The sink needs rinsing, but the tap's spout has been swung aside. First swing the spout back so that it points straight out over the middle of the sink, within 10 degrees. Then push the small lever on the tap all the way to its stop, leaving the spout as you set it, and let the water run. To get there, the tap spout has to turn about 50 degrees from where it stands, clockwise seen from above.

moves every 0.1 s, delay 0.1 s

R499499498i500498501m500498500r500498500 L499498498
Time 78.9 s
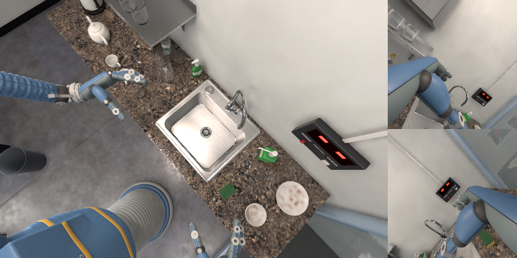C577 R524694193495520598600501505154t526483696i537667699m507668700r478668694e529599080 L433679327586521454451517415154t526517696i537333699m507332700r478331694e325582296

Ri501503499m500484502r500487503
Ri501484504m499484501r498484503
Rm497486502r494484503
Ri500484504m498484500r494484502
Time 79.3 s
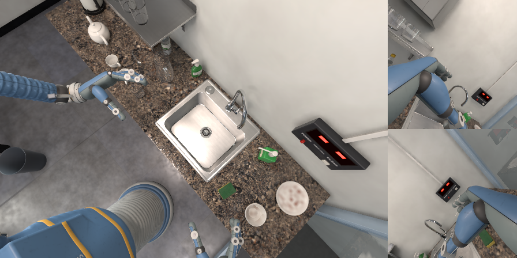C577 R524694193495520598600501505147t526483696i538658701m506653701r477654697e529599079 L433679327586521454451517415154t526517696i537333699m507332700r478331694e325582296

Ri500484502m501484499r496484501
Ri500486502m502484499r499484500
Ri500490501m502485498r501484500
Ri499492500m501485497r502485499
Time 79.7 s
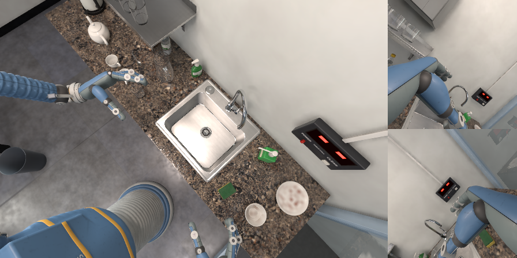C577 R524694193495520598600501505127t526482696i538638704m506633700r471634698e529599079 L433679327586521454451517415154t526517696i537333699m507332700r478331694e325582296

Ri500495500m501485497r502485498
Ri500495500m500485496r502485498
Ri500496500m500486496r502485497
Rm500486495r502485496
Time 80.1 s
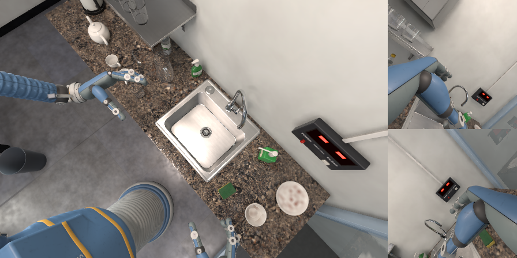C577 R524694193495520598600501505114t527482696i538631705m507613696r474614696e529599079 L433679327586521454451517415154t526517696i537333699m507332700r478331694e325582296

Ri500497499m501486494r502486496
Rm501487494r502486495
Ri500497499m501487493r502486495
Ri500495499m500488493r502487494
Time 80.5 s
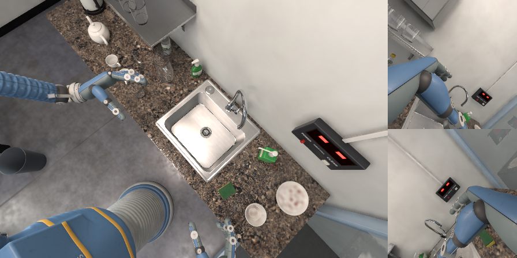C577 R524694193495520598600501505103t527482696i538627704m508595688r477595690e529599079 L433679327586521454451517415154t526517696i537333699m507332700r478331694e325582296

R500498498i500495499m500488493r502487494
Ri500495499m500488492r502487493
Ri500495499m501489492r501488493
R500498498i500496499m501489491r501488492 L500498498
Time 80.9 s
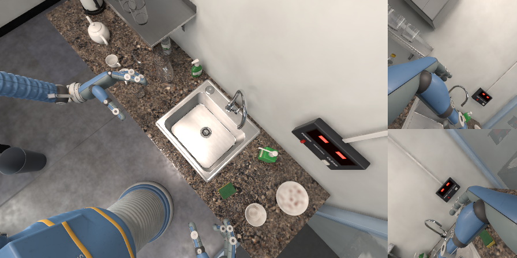C577 R524694193495520598600501505091t527483696i537621702m508579678r479577681e529599079 L433679327586521454451517415154t526517696i537333699m507332700r478331694e325582296

Ri500496499m500490491r501489492
Ri500496499m500490491r502489491
Ri500497498m500491490r503490491
Ri500498499m500491490r504490491
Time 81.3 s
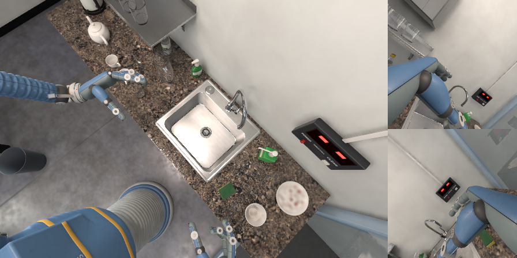C577 R524693193495520598600501505082t527482696i537615701m509566666r481563670e529599079 L433679327586521454451517415154t526517696i537333699m507332700r478331694e325582296

R501499501500500499500m501492490r501490490
R506501512498499497500m501492490r501491490 L499497499
R512503525496497495500m501493489r501491489 L499496499
R519505541493496492500m500493489r500492490 L500494499
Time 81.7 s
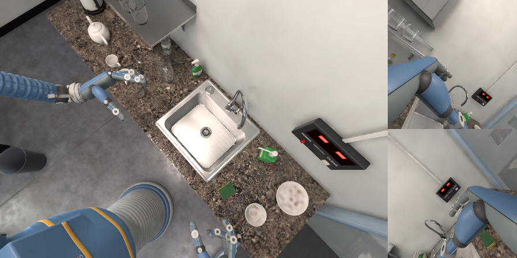C577 R525694195495521598600499506076t527482696i537614700m510555653r484550657e529599080 L433679327586521454451517415154t526517696i537333699m507332700r478331694e325582296

R525506552491495490500m500495491r500495492 L500493499
R528507559490495488500m500498493r499498494 L500490499
R530507563489495487500m500500495r500500495 L499488498
R530507564489495487500m500501495r500500495 L499486498
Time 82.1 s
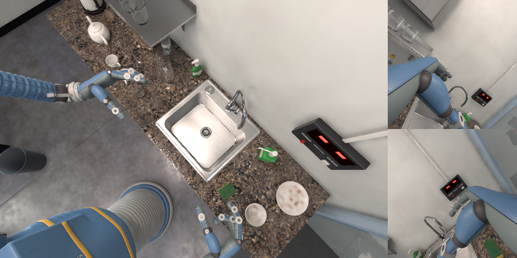C577 R532697212491530595599489512073t527482696i537614700m510549641r484544647e529595094 L433678327586521454451517415154t526517696i537333699m507332700r478331694e325581296

R530507564489495487500m500501495r500500495e486488567 L499484497
R530507564488495486500m500501495r500500495e484491567 L499482497
R531506564488496486500m500501496r500500495e482494566 L499482497
R531506565488496486500m500501496r500500495e481498564 L499481498
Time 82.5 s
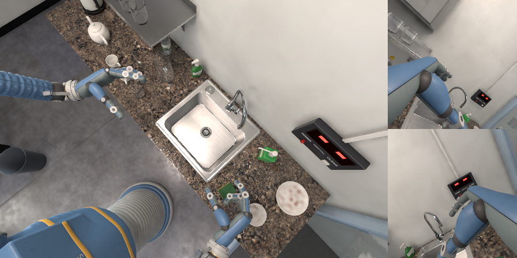C577 R542701233490542590595477522074t527482696i537614700m510551635r484544640e525592112 L433673327587521454451517414154t526517696i537333699m507332700r478331694e325578293

R531507565489496486500m500501496r500500495e481502563 L500481498
R531507565489496486500m500501496r500501496 L500480498
R531507565489496486500m500502496r500501496 L500480498
R530507565489496486500m500502496r500501496 L500481497
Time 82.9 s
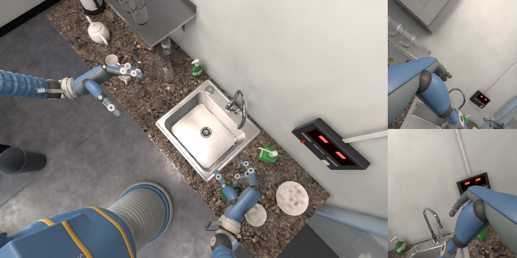C577 R552705254491553584589467531075t527482696i537614700m510552629r484544634e520592130 L433668327587521454451517414154t526517696i537333699m507332700r478331694e324573290

R530506564489496486500m500502496r500501496 L500481497
R529506564489497486500m500502496r500501496 L500482497
R529506565489497485500m500502497r500501496 L499483498
R529507565489497485500m500501498r500501496 L499484498
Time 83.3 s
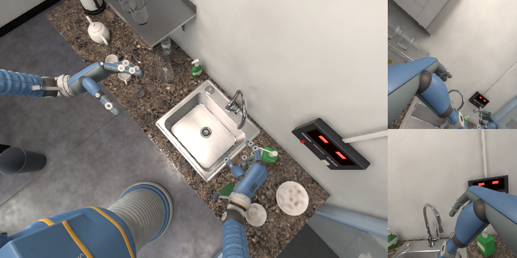C577 R562709275493564576581459542076t527482696i537614700m510555624r484546628e515596146 L433662327587521454451517414154t526517696i537333699m507332700r478331694e323569287

R529506564490496485500r500501496 L499486498
R527506559491497486500r500501496 L500487497
R524505552492498488500r500501496 L501489497
R518503539494499490500r499502496 L500491497
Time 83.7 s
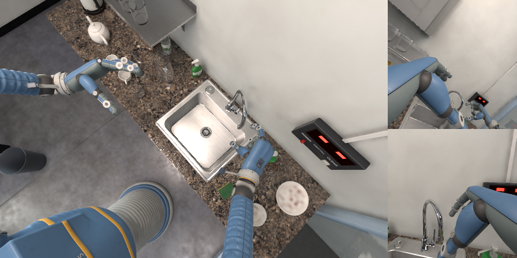C577 R571712295498574568572454552077t527482696i537614700m510556623r484547623e510606159 L433659327587521454451517414154t526517696i537333699m507332700r478331694e322566284

R513501526496500492500r499502496 L500493497
R508499513r500502496
Rr500502496
Rr500502496
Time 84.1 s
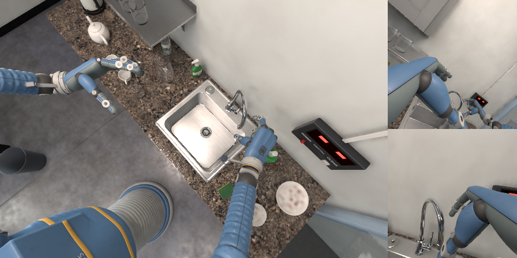C577 R575713304502577564568452556076t527482696i537614700m510556623r483550617e507614166 L433657327586521454451517415154t526517696i537333699m507332700r478331694e322565283

Rr500501498
hold
hold
R499499498
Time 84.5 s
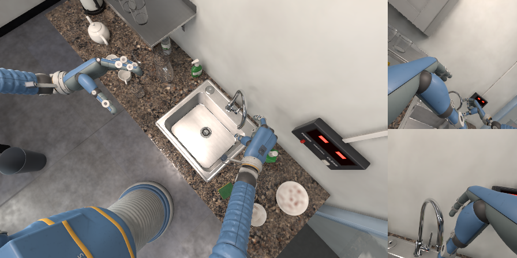C577 R576713305504577564568451555077t527482696i537614700m510556623r483551615e506614168 L433657327586521454451517415154t526517696i537333699m507332700r478331694e322565283

hold
L499497497
R498498497 L499496496
hold
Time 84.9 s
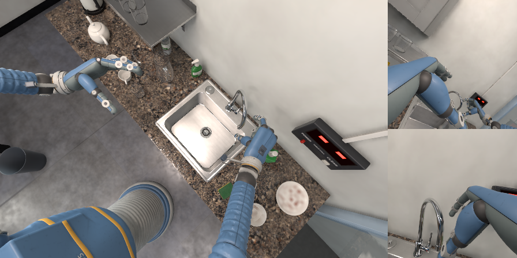C577 R576714305504577564568451555077t527482696i537614700m510556623r483551615e506615168 L433657327586521454451517415154t526517696i537333699m507332700r478331694e322565283

hold
L500497497
hold
hold
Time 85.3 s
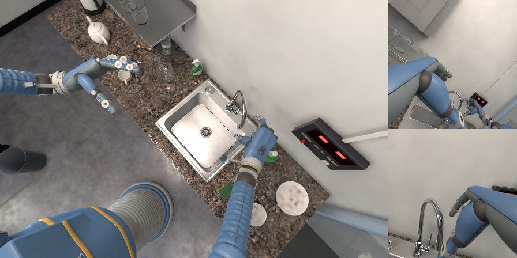C577 R576713304504577564568451555077t527482696i537614700m510556623r483551615e506614168 L433657327586521454451517415154t526517696i537333699m507332700r478331694e322565283

R494503499
R489508499
R482514500
R477516500501499500500
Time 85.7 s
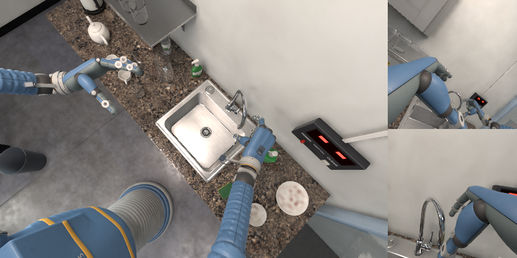C577 R574715304504577564568451555077t527482696i537614700m510556623r483551615e506614168 L433656326586521454451517415154t526517696i537333699m507332700r478331694e322565283

R472512500
R467508498
R463503498e480495517
R460500497e479492517
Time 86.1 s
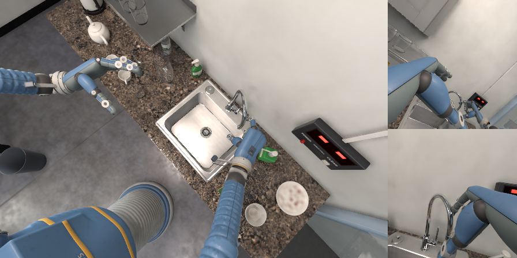C577 R565720305504576565567450555077t527482696i537614700m510556623r483551615e502614171 L433656327586521454451517415154t526517696i537333699m507332700r478331694e322565283

R458498500i499499499
R458498502i499498499
R458498505i499497499
R459498508
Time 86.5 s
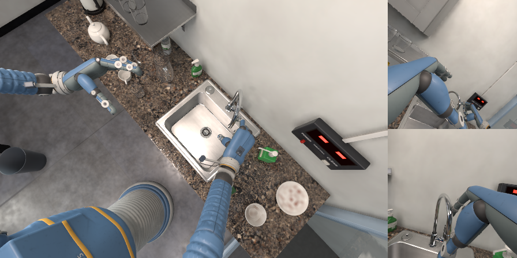C577 R553720305504576565567450554076t527482696i536614699m510556623r483551615e495609176 L433656327586520454451517415154t526517696i537333699m507332700r478331694e322565283

R460499511i501497500
R461498513i502498500e487504511
R464498514i502499501e491507509
R468498514i502500501e496509506
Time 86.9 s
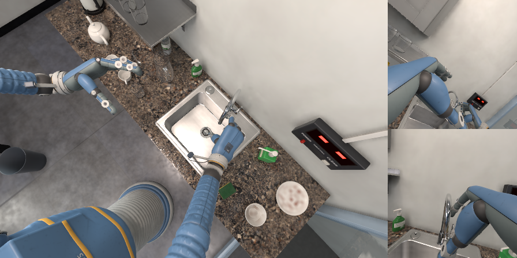C577 R540720309504576565567450555076t527482696i538613700m510556623r483551615e487606181 L433656327586520454451517415154t526517696i537333699m507332700r478331694e322565283

R474498512i500501501e499511505
R480498510i499501500e502512503
R489497504i497500499e504510501
R496495499i497500498e506508499
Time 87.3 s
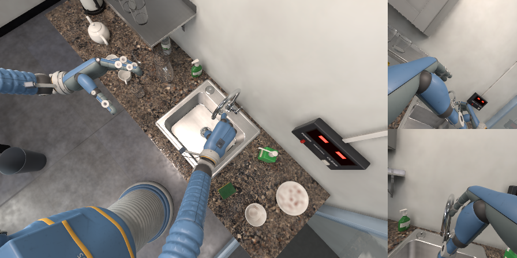C577 R532720313504576564567450555077t527482696i537615701m510556623r483551615e486605182 L433656327586521454451517415154t526517696i537333699m507332700r478331694e322565283

R505492490
R510489485i500500499
R513489483i501500501
R511490485i502500501
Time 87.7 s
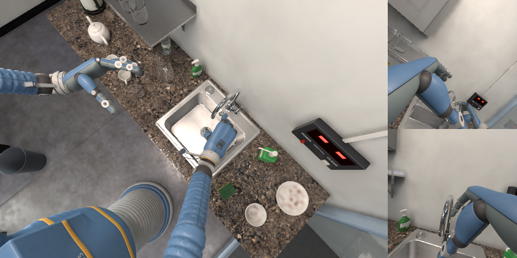C577 R533718311504576564567450555077t527482696i535614699m510556623r483551615e487604180 L433656327586521454451517415154t526517696i537333699m507332700r478331694e322565283

R507493490
Ri501499500
hold
hold
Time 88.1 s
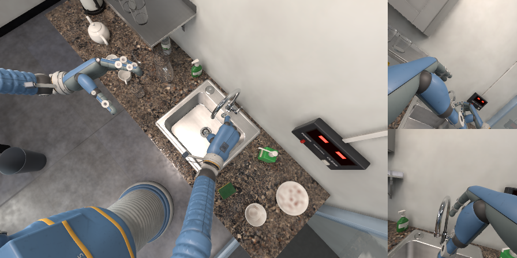C577 R536716308503576565567450555077t527482696i537614700m510556623r483551615e490602177 L433656326586521454451517415154t526517696i537333699m507332700r478331694e322565283

hold
hold
hold
hold
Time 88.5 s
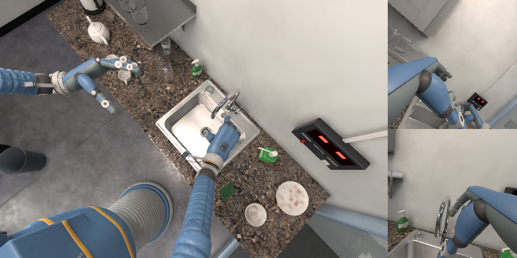C577 R536716309503576565567450555076t527482696i537614700m510556623r483551615e490602177 L433656327586521454451517415154t526517696i537333699m507332700r478331694e322565283

R500498497
R501498497
hold
R501498498
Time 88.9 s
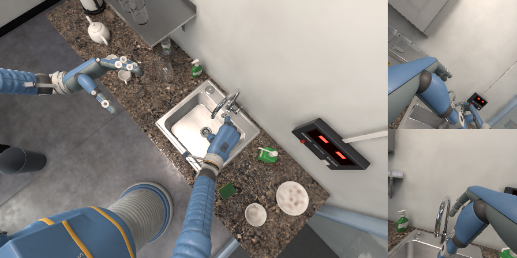C577 R536716308503576565567450555076t527482696i537614700m510556623r483551615e490602177 L433656327586521454451517415154t526517696i537333699m507332700r478331694e322565283

hold
hold
hold
hold
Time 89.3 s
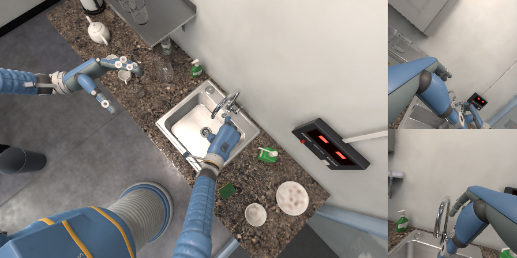C577 R536716308503576565567450555076t527482696i537614700m510556623r483551615e490602177 L433656327586521454451517415154t526517696i537333699m507332700r478331694e322565283

L499499498
L500501498
Re499509503 L500503498e504511506
Re498510502 L500505498e504513505
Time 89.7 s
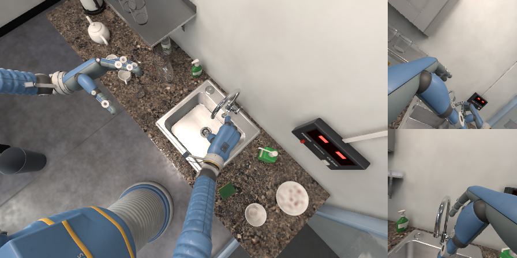C577 R536716308503576565567450555076t527482696i537614700m510556623r483551615e490602177 L433657327586521454451517415154t526517696i537333699m507332700r478331694e322565283

R499498498 L500507497e504515505
R499497498e499511501 L499508497e505516505
Re499511500 L500509497e505517505
Re499512500 L500511498e505519505
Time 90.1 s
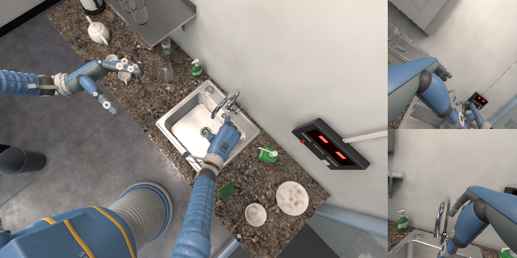C577 R536716308503576565567450555076t527482696i537614700m510556623r483551615e490602176 L433660327586521454451517415154t526517696i537333699m507332700r478331694e322568283

Re498513500 L500513498e505521505
R500498498e498513499 L500515498e505523506
Re498514499 L499517498e505524506
Re498514498 L499518498e505526506
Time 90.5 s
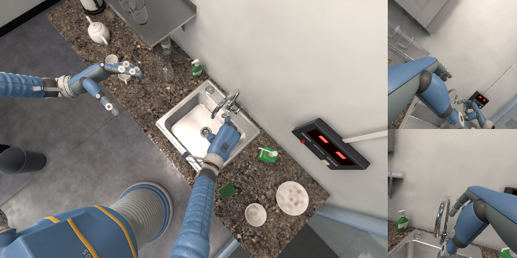C577 R536716308503576565567450555076t527482696i537614700m510556623r483551615e489604175 L433665327586521454451517415154t526517696i537333699m507332700r478331694e322572283

Re497515498 L499519498e505527505
Re497516497 L500521498e505529505
Re497516497 L500522498e505530505
Re497517497 L500523497e505531505
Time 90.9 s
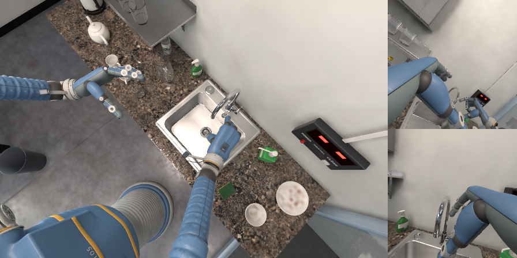C577 R536716308503576565567450555076t527482696i537614700m510556623r483551615e487605173 L433672327586520454451517415154t526517696i537333699m507332700r478331694e322579283

Re496517496 L500525497e505532505
Re496518496 L500526497e505533505
Re496518496 L500527498e505534506
Re496518496 L500527498e505534506
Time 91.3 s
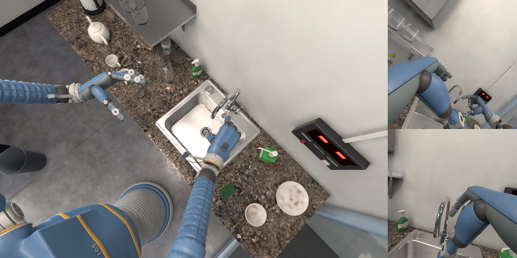C577 R536716308503576564567450555076t527482696i537614700m510556623r483551615e485608171 L433680326586520454451517415154t526517696i537333699m507332700r478331694e322588283

Re496519496 L499528498e505535507
Re496519496 L499529498e505535507
Re496520496 L499530498e505536507
Re496520496 L500530498e505536507
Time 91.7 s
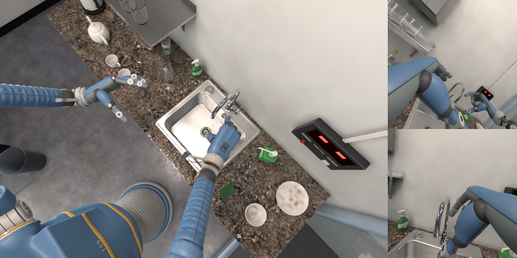C577 R536716308503576565567450555076t527482696i537614700m510556623r483551615e483612168 L433690326586521454451517415154t526517696i537333699m507332700r478331694e322597283

Re496521496 L500528498e505535506
Re496521496 L500527498e505534505
Re496521496 L500526498e505534505
Re496521497 L500527498e505534505
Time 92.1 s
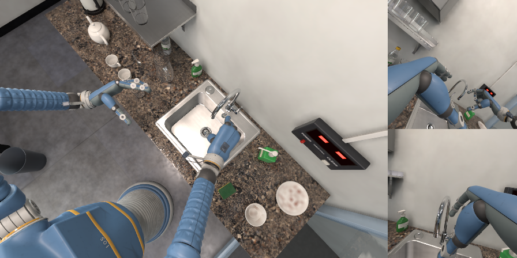C577 R536716308503576564567451555076t527482696i537614700m510556623r483551615e481616165 L433700327586520454451517415154t526517696i537333699m507332700r478331694e322607284

Re496522497 L500526498e505533505
Re496522497 L499526498e505533505
Re496522497 L499526498e504533505
Re496523497 L499526498e504533505
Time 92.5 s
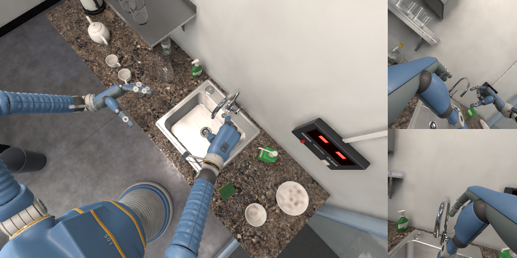C577 R536716308503576564567451555076t527482696i537614700m510556623r483551615e479620163 L433709327586520454451517415154t526517696i537333699m507332700r478331694e322616284

Re496523497 L500526498e504533504
Re496524497 L500526498e505533504
Re496524498 L500526498e505533504
Re496524498 L500526498e505533504
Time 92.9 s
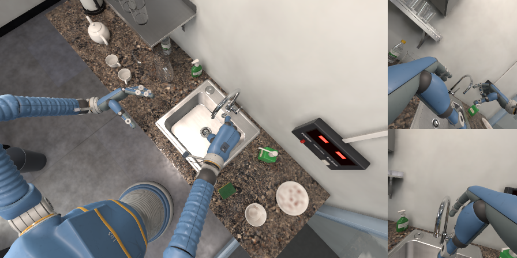C577 R536716308503576564567451555076t527482696i537614700m510556623r483551615e477625160 L433718326586520454451517415154t526517696i537333699m507332700r478331694e322625284

Re497525498 L500526498e504533504
Re497525498 L500525498e504532503
Re497525498 L500524498e504531503
Re497525499 L499522498e504530502
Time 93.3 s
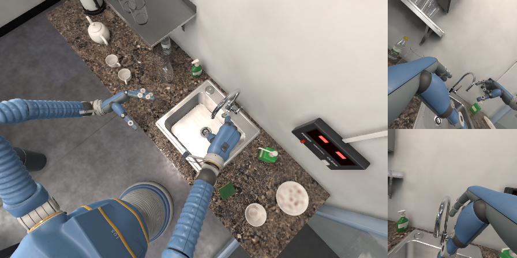C577 R536716308503576564567451555076t527482696i537614700m510556623r483551615e475630157 L433726326586520454451517415154t526517696i537333699m507332700r478331694e322634284

Re497525499 L499521498e503529502
Re498524500 L499519498e503528503
Re499522501 L500518498e504526503
Re499520502 L500516498e504524504
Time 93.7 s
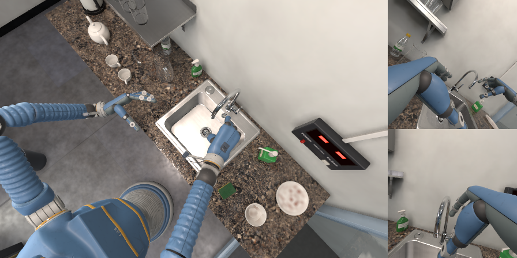C577 R536716308503576564567451555076t527482696i537614700m510556623r483551615e473636155 L433734326586520454451517415154t526517696i537333699m507332700r478331694e322641283

R500499498e500519503 L500515498e505522505
Re500518503 L500514498e504520505
Re501517504 L500512499e504519505
L500510499e504517505
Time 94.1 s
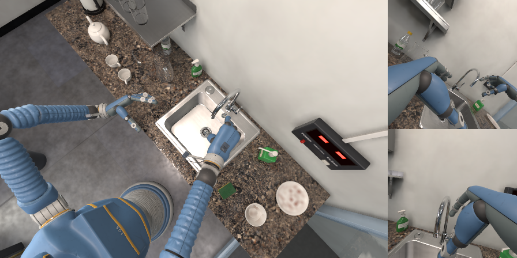C577 R536716308503576564567451555076t527482696i537614700m510556623r483551615e471640153 L433739326586520454451517415154t526517696i537333699m507332700r478331694e322647283

L500508499e504515505
L500506498e504513505
L500505498e504511505
Le504509505
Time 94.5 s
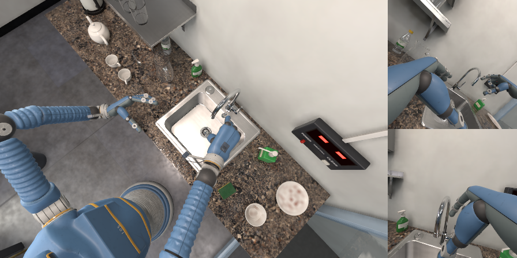C577 R536716308503576565567450555076t527482696i537614700m510556623r483551615e471642153 L433742327586520454451517415154t526517696i537333699m507332700r478331694e322651283

hold
hold
hold
R508507502502501501500
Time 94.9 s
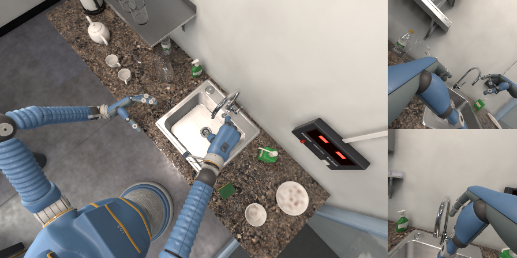C577 R536716308503576565567450555076t527482696i537614700m510556623r483551615e471643152 L433743327586520454451517415154t526517696i537333699m507332700r478331694e322652283

R517515507504503502500
R528527513507504503500 L500499498
R536533518509505503500
R541538520510506503500
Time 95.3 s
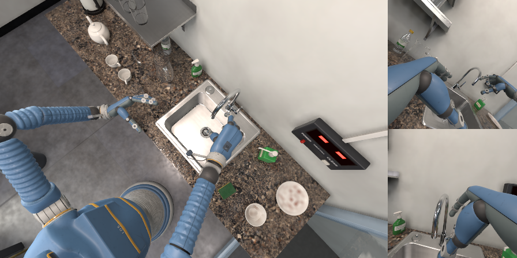C577 R542721312503574567570450551076t527482696i537614700m510556623r483551615e474647155 L433743326587521454451517415154t526517696i537333699m507332700r478331694e322651283

R543539521511506503500
R544540521512507504500e536563529
R544540520512507504500
R544541520512507503500
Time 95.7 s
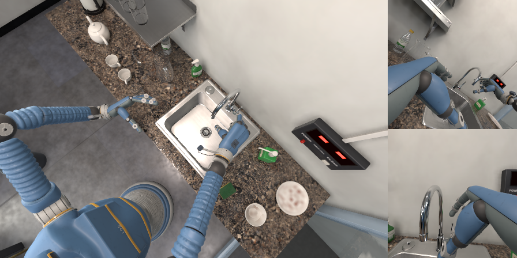C577 R555733320504567574575448542076t527482696i537614700m510556623r483551615e485662163 L433743326587521454451517414154t526517696i537333699m507332700r478331694e322651283

R544540521511507503500
R543539521510506502500
R540537522508505502500
R533533523
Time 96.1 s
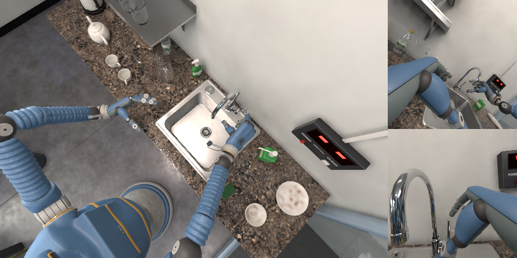C577 R569746328506559580579448532076t527482696i537614700m510556623r483551615e494682170 L433743326587521454451517414154t526517696i537333699m507332700r478331694e322651283

R525527525
R514522524
R504519522
R494517517
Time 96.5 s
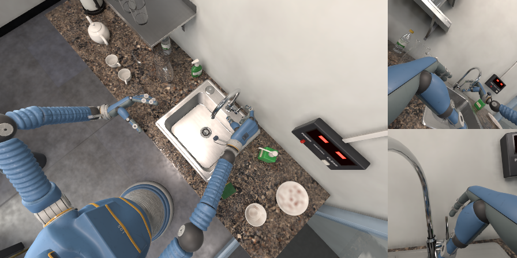C577 R577755337506557582580448531076t527482696i537614700m510556623r483551615e498705177 L433743326587521454451517414154t526517696i537333699m507332700r478331694e322651283

R489515513
R488512509
R490508505
R494505500
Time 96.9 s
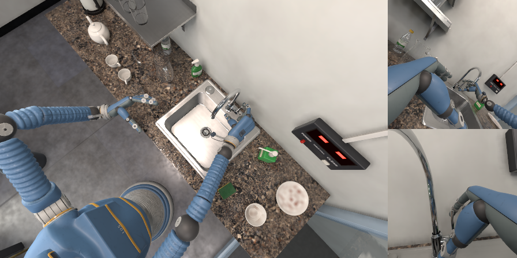C577 R575761343507557582580447529076t527482696i537614700m510556623r483551615e493716183 L433743326586521454451517415154t526517696i537333699m507332700r478331694e322651283

R497501497
hold
hold
hold
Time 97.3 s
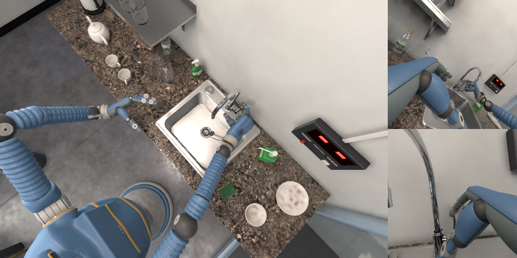C577 R574762344508556582580447529076t527482696i537614700m510556623r483551615e492718184 L433743326586521454451517415154t526517696i537333699m507332700r478331694e322651283

hold
hold
hold
R498498493
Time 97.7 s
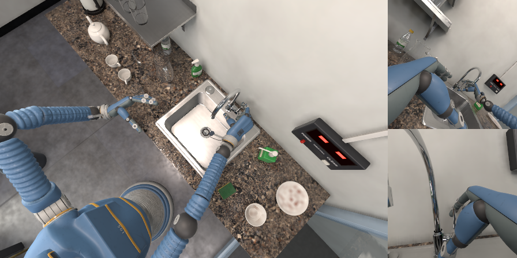C577 R574762344508556582580447529076t527482696i537614700m510556623r483551615e492719184 L433743326586521454451517415154t526517696i537333699m507332700r478331694e322651283

hold
hold
hold
hold
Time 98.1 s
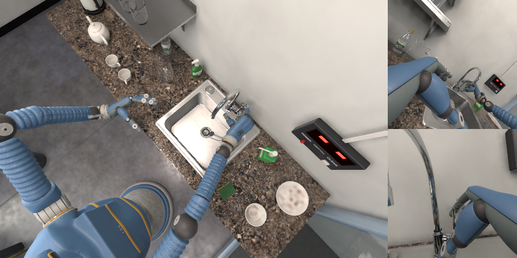C577 R574762343508556582580447528076t527482696i537614700m510556623r483551615e492717184 L433743326586521454451517415154t526517696i537333699m507332700r478331694e322651283

hold
R496497493
R493496490
R489496487
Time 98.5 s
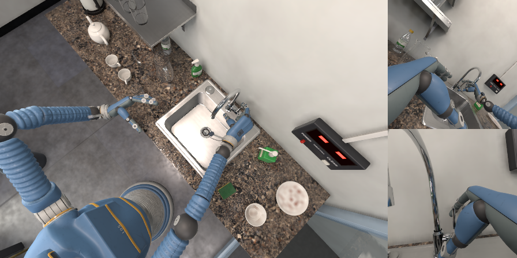C577 R573762343508556582580447528076t527482696i537614700m510556623r483551615e492717184 L433743326586521454451517415154t526517696i537333699m507332700r478331694e322651283

R486496484
R484497482
R482498482
R481499482i500494500
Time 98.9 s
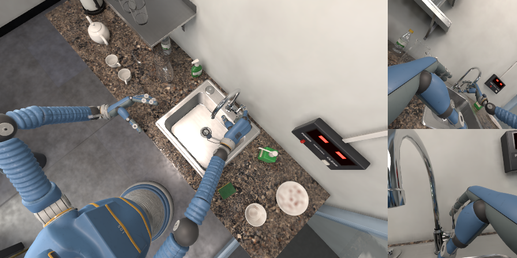C577 R570761338509556583580447528078t527482696i537617700m510556623r483551615e493706182 L433743326586520454451517415154t526517696i537333699m507332700r478331694e322652283

R482500482i500491499
R483502483i500487498
R485504485i500486497
R487506487i499487497
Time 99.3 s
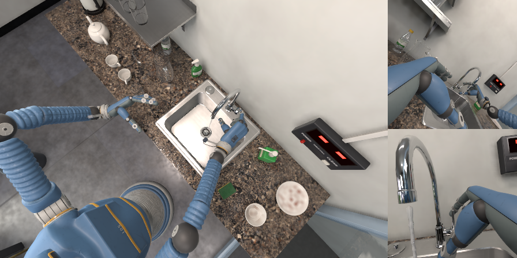C577 R565762334509556583580447528077t527482696i537614700m510556623r483551615e492697179 L433743326586520454451517415154t526517696i537333699m507332700r478331694e322652283

R488507488i499489497
R489508488500499500500i499492498
R490508488i499496499
R492507489i499498499
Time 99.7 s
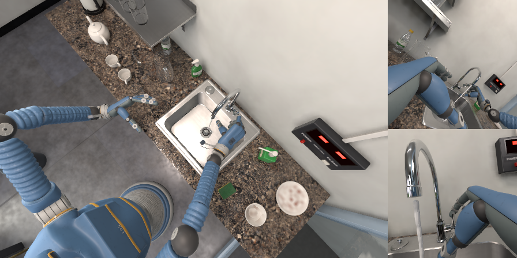C577 R561763331509555583579446528076t527482696i537613700m510556623r483551615e492694178 L433743326586521454451517415154t526517696i537333699m507332700r478331694e322652283

R493506490i499496499
Ri498490498
Ri498485497
R498503494i498484497
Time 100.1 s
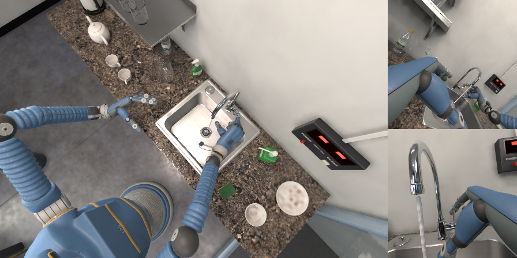C577 R559764330508555583579446528080t527482696i537622701m510556623r483551615e492692177 L433743326586521454451517415154t526517696i537333699m507332700r478331694e322651283

L499498498
hold
hold
R502500495
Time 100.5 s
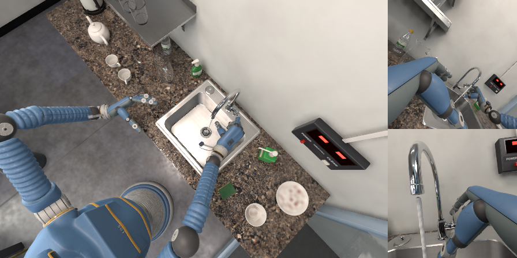C577 R559764330508556583579446529080t527482696i537622700m510556623r483551615e493692177 L433743326586521454451517415154t526517696i537333699m507332700r478331694e322651283

R507496497
R512490497
R516483494
R519475488500501500500i499489498
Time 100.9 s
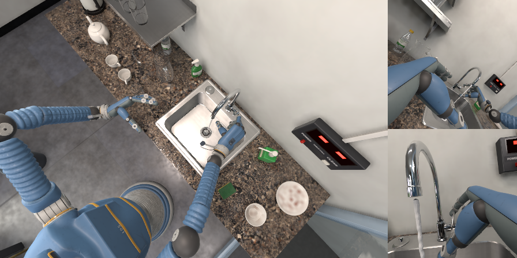C577 R561763330507556583579446529076t527482696i536614699m510556623r483551615e493693177 L433743326586521454451517415154t526517696i537333699m507332700r478331694e322651283

R519468482i500492498
R517462475498500500500 L500498499
R514459467496500501500 L500498499
R507456459494500501500
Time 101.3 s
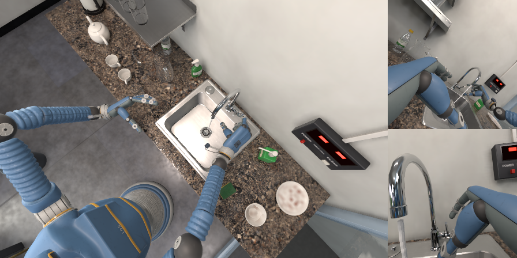C577 R567754325508557582579447529072t527482696i536604697m510556623r483551615e495687172 L433743326586521454451517415154t526517696i537333699m507332700r478331694e322652283

R501454453492500501500
R492454449491500501500
R486456447490500501500 L499498498
R479459446489499501500
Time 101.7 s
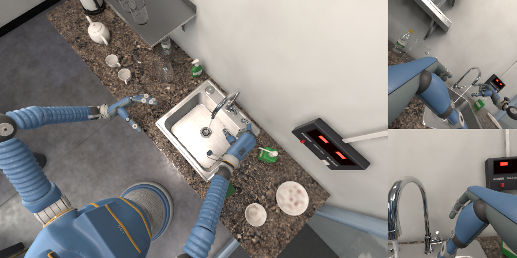C577 R567740310508562578580449532071t527482696i536604697m510556623r483551615e494669161 L433743326586520454451517415154t526517696i537333699m507332700r478331694e322652283

R475463447489499501500
R472467450490499502500
R472472456491499502500
R476479465492499502500
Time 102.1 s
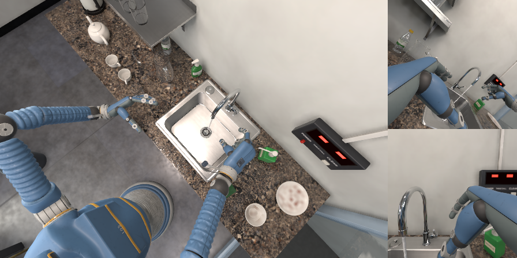C577 R560729294508570571580453537071t527482696i536604697m510556623r483551615e484650150 L433743326586520454450517415154t526517696i537333699m507332700r478331694e322652283

R482485475494499501500
R489491485
hold
hold
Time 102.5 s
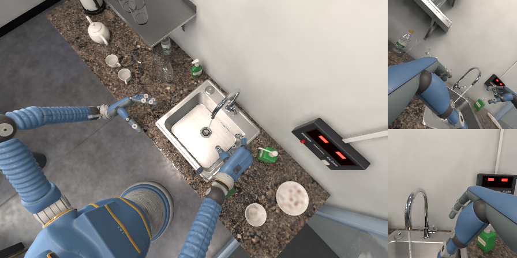C577 R554725286507574567581456540071t527482696i536604697m510556623r483551615e476641143 L433743326586520454451517415154t526517696i537333699m507332700r478331694e322652283

hold
hold
hold
hold
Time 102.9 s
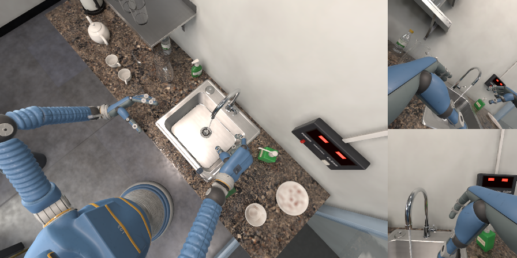C577 R554725286506574567581457541071t527482696i536604697m510556623r483551615e476640142 L433743326586521454451517415154t526517696i537333699m507332700r478331694e322652283

R500498500
R500498501
hold
hold
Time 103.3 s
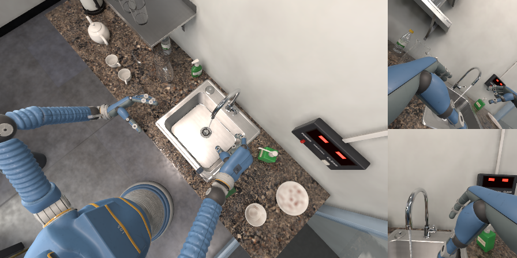C577 R554725286506574567580457541071t527482696i536604697m510556623r483551615e476640143 L433743326586521454451517415154t526517696i537333699m507332700r478331694e322652283

hold
hold
Rt499520502i501528503m499523547r497522549
Rt499511501i501544503m497595577r495599579
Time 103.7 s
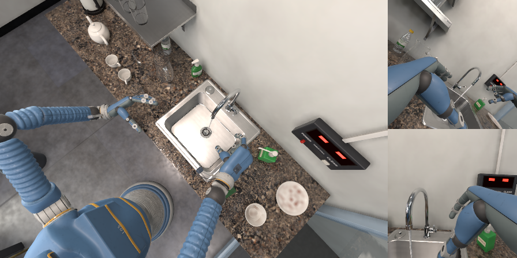C577 R554725287506574567580457541071t527483696i536605697m510556625r483551617e476640143 L433743326586521454451517415154t526517696i537333699m507332700r478331694e322652283

Rt500503501i501540503m498598564r496592567
Rt501490499i501536498m498580523r498586523
Rt501491499r500533501
R499498498t500492498m500514499r500520498
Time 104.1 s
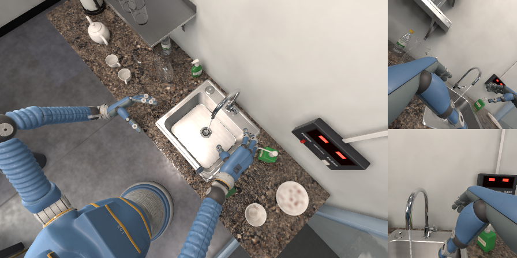C577 R554725287506574567580457541145t526488698i537660700m507659700r478656696e476640143 L433743326586521454451517415154t526517696i537333699m507332700r478331694e322652283

Ri500503500m500506500r500508498
hold
hold
hold
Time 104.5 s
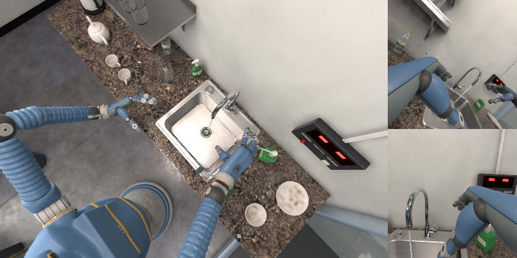C577 R554725287506574567580457541154t526482696i537666699m507668700r478668694e476640143 L433743326586521454451517415154t526517696i537333699m507332700r478331694e322652283

Ri500502499
hold
Ri500502499
hold
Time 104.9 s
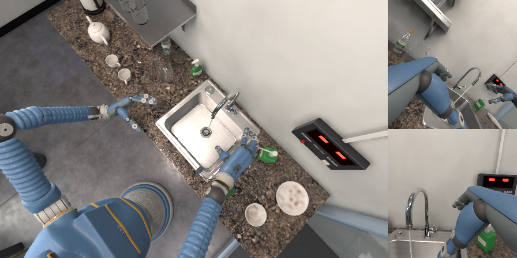C577 R554725287506574567580457541154t526482696i537663700m507668700r478668693e476640143 L433743326586521454451517415154t526517696i537333699m507332700r478331694e322652283

hold
hold
hold
hold
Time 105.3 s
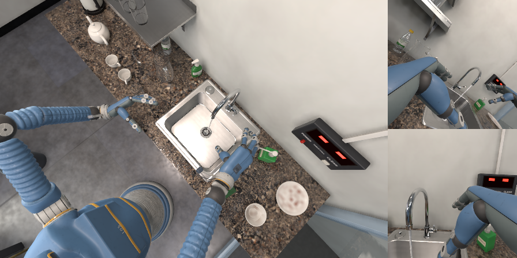C577 R554725287506574567580457541154t526482696i537661700m507668700r478668693e476640143 L433743326586521454451517415154t526517696i537333699m507332700r478331694e322652283

hold
hold
hold
hold
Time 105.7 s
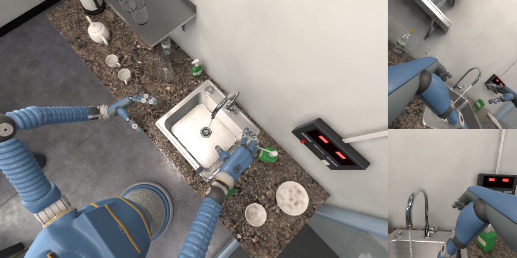C577 R554725287506574567580457541154t526482696i537661700m507668700r478668693e476640143 L433743326586521454451517415154t526517696i537333699m507332700r478331694e322652283

hold
hold
hold
hold
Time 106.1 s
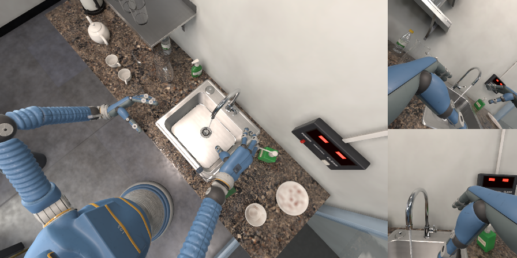C577 R554725287506574567580457541154t526482696i537661700m507668700r478668693e476640143 L433743326586521454451517415154t526517696i537333699m507332700r478331694e322652283

hold
hold
hold
hold
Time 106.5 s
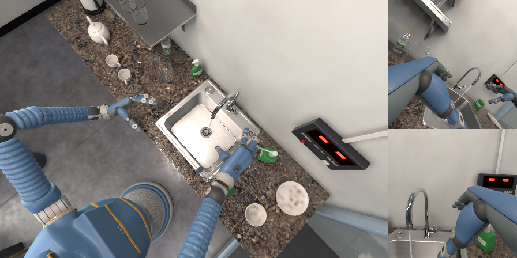C577 R554725287506574567580457541154t526482696i537661700m507668700r478668693e476640143 L433743326586521454451517415154t526517696i537333699m507332700r478331694e322652283

hold
hold
hold
hold
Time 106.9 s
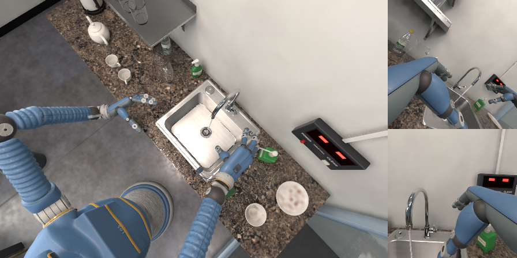C577 R554725287506574567580457541154t526482696i537661700m507668700r478668693e476640143 L433743326586521454451517415154t526517696i537333699m507332700r478331694e322652283

hold
hold
hold
hold
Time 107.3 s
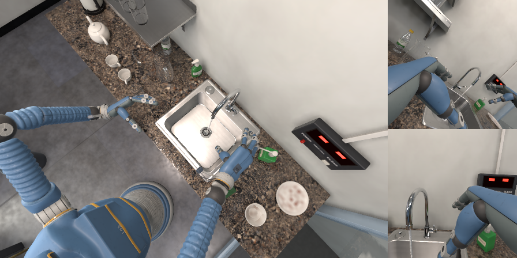C577 R554725287506574567580457541154t526482696i537661700m507668700r478668693e476640143 L433743326586521454451517415154t526517696i537333699m507332700r478331694e322652283

done
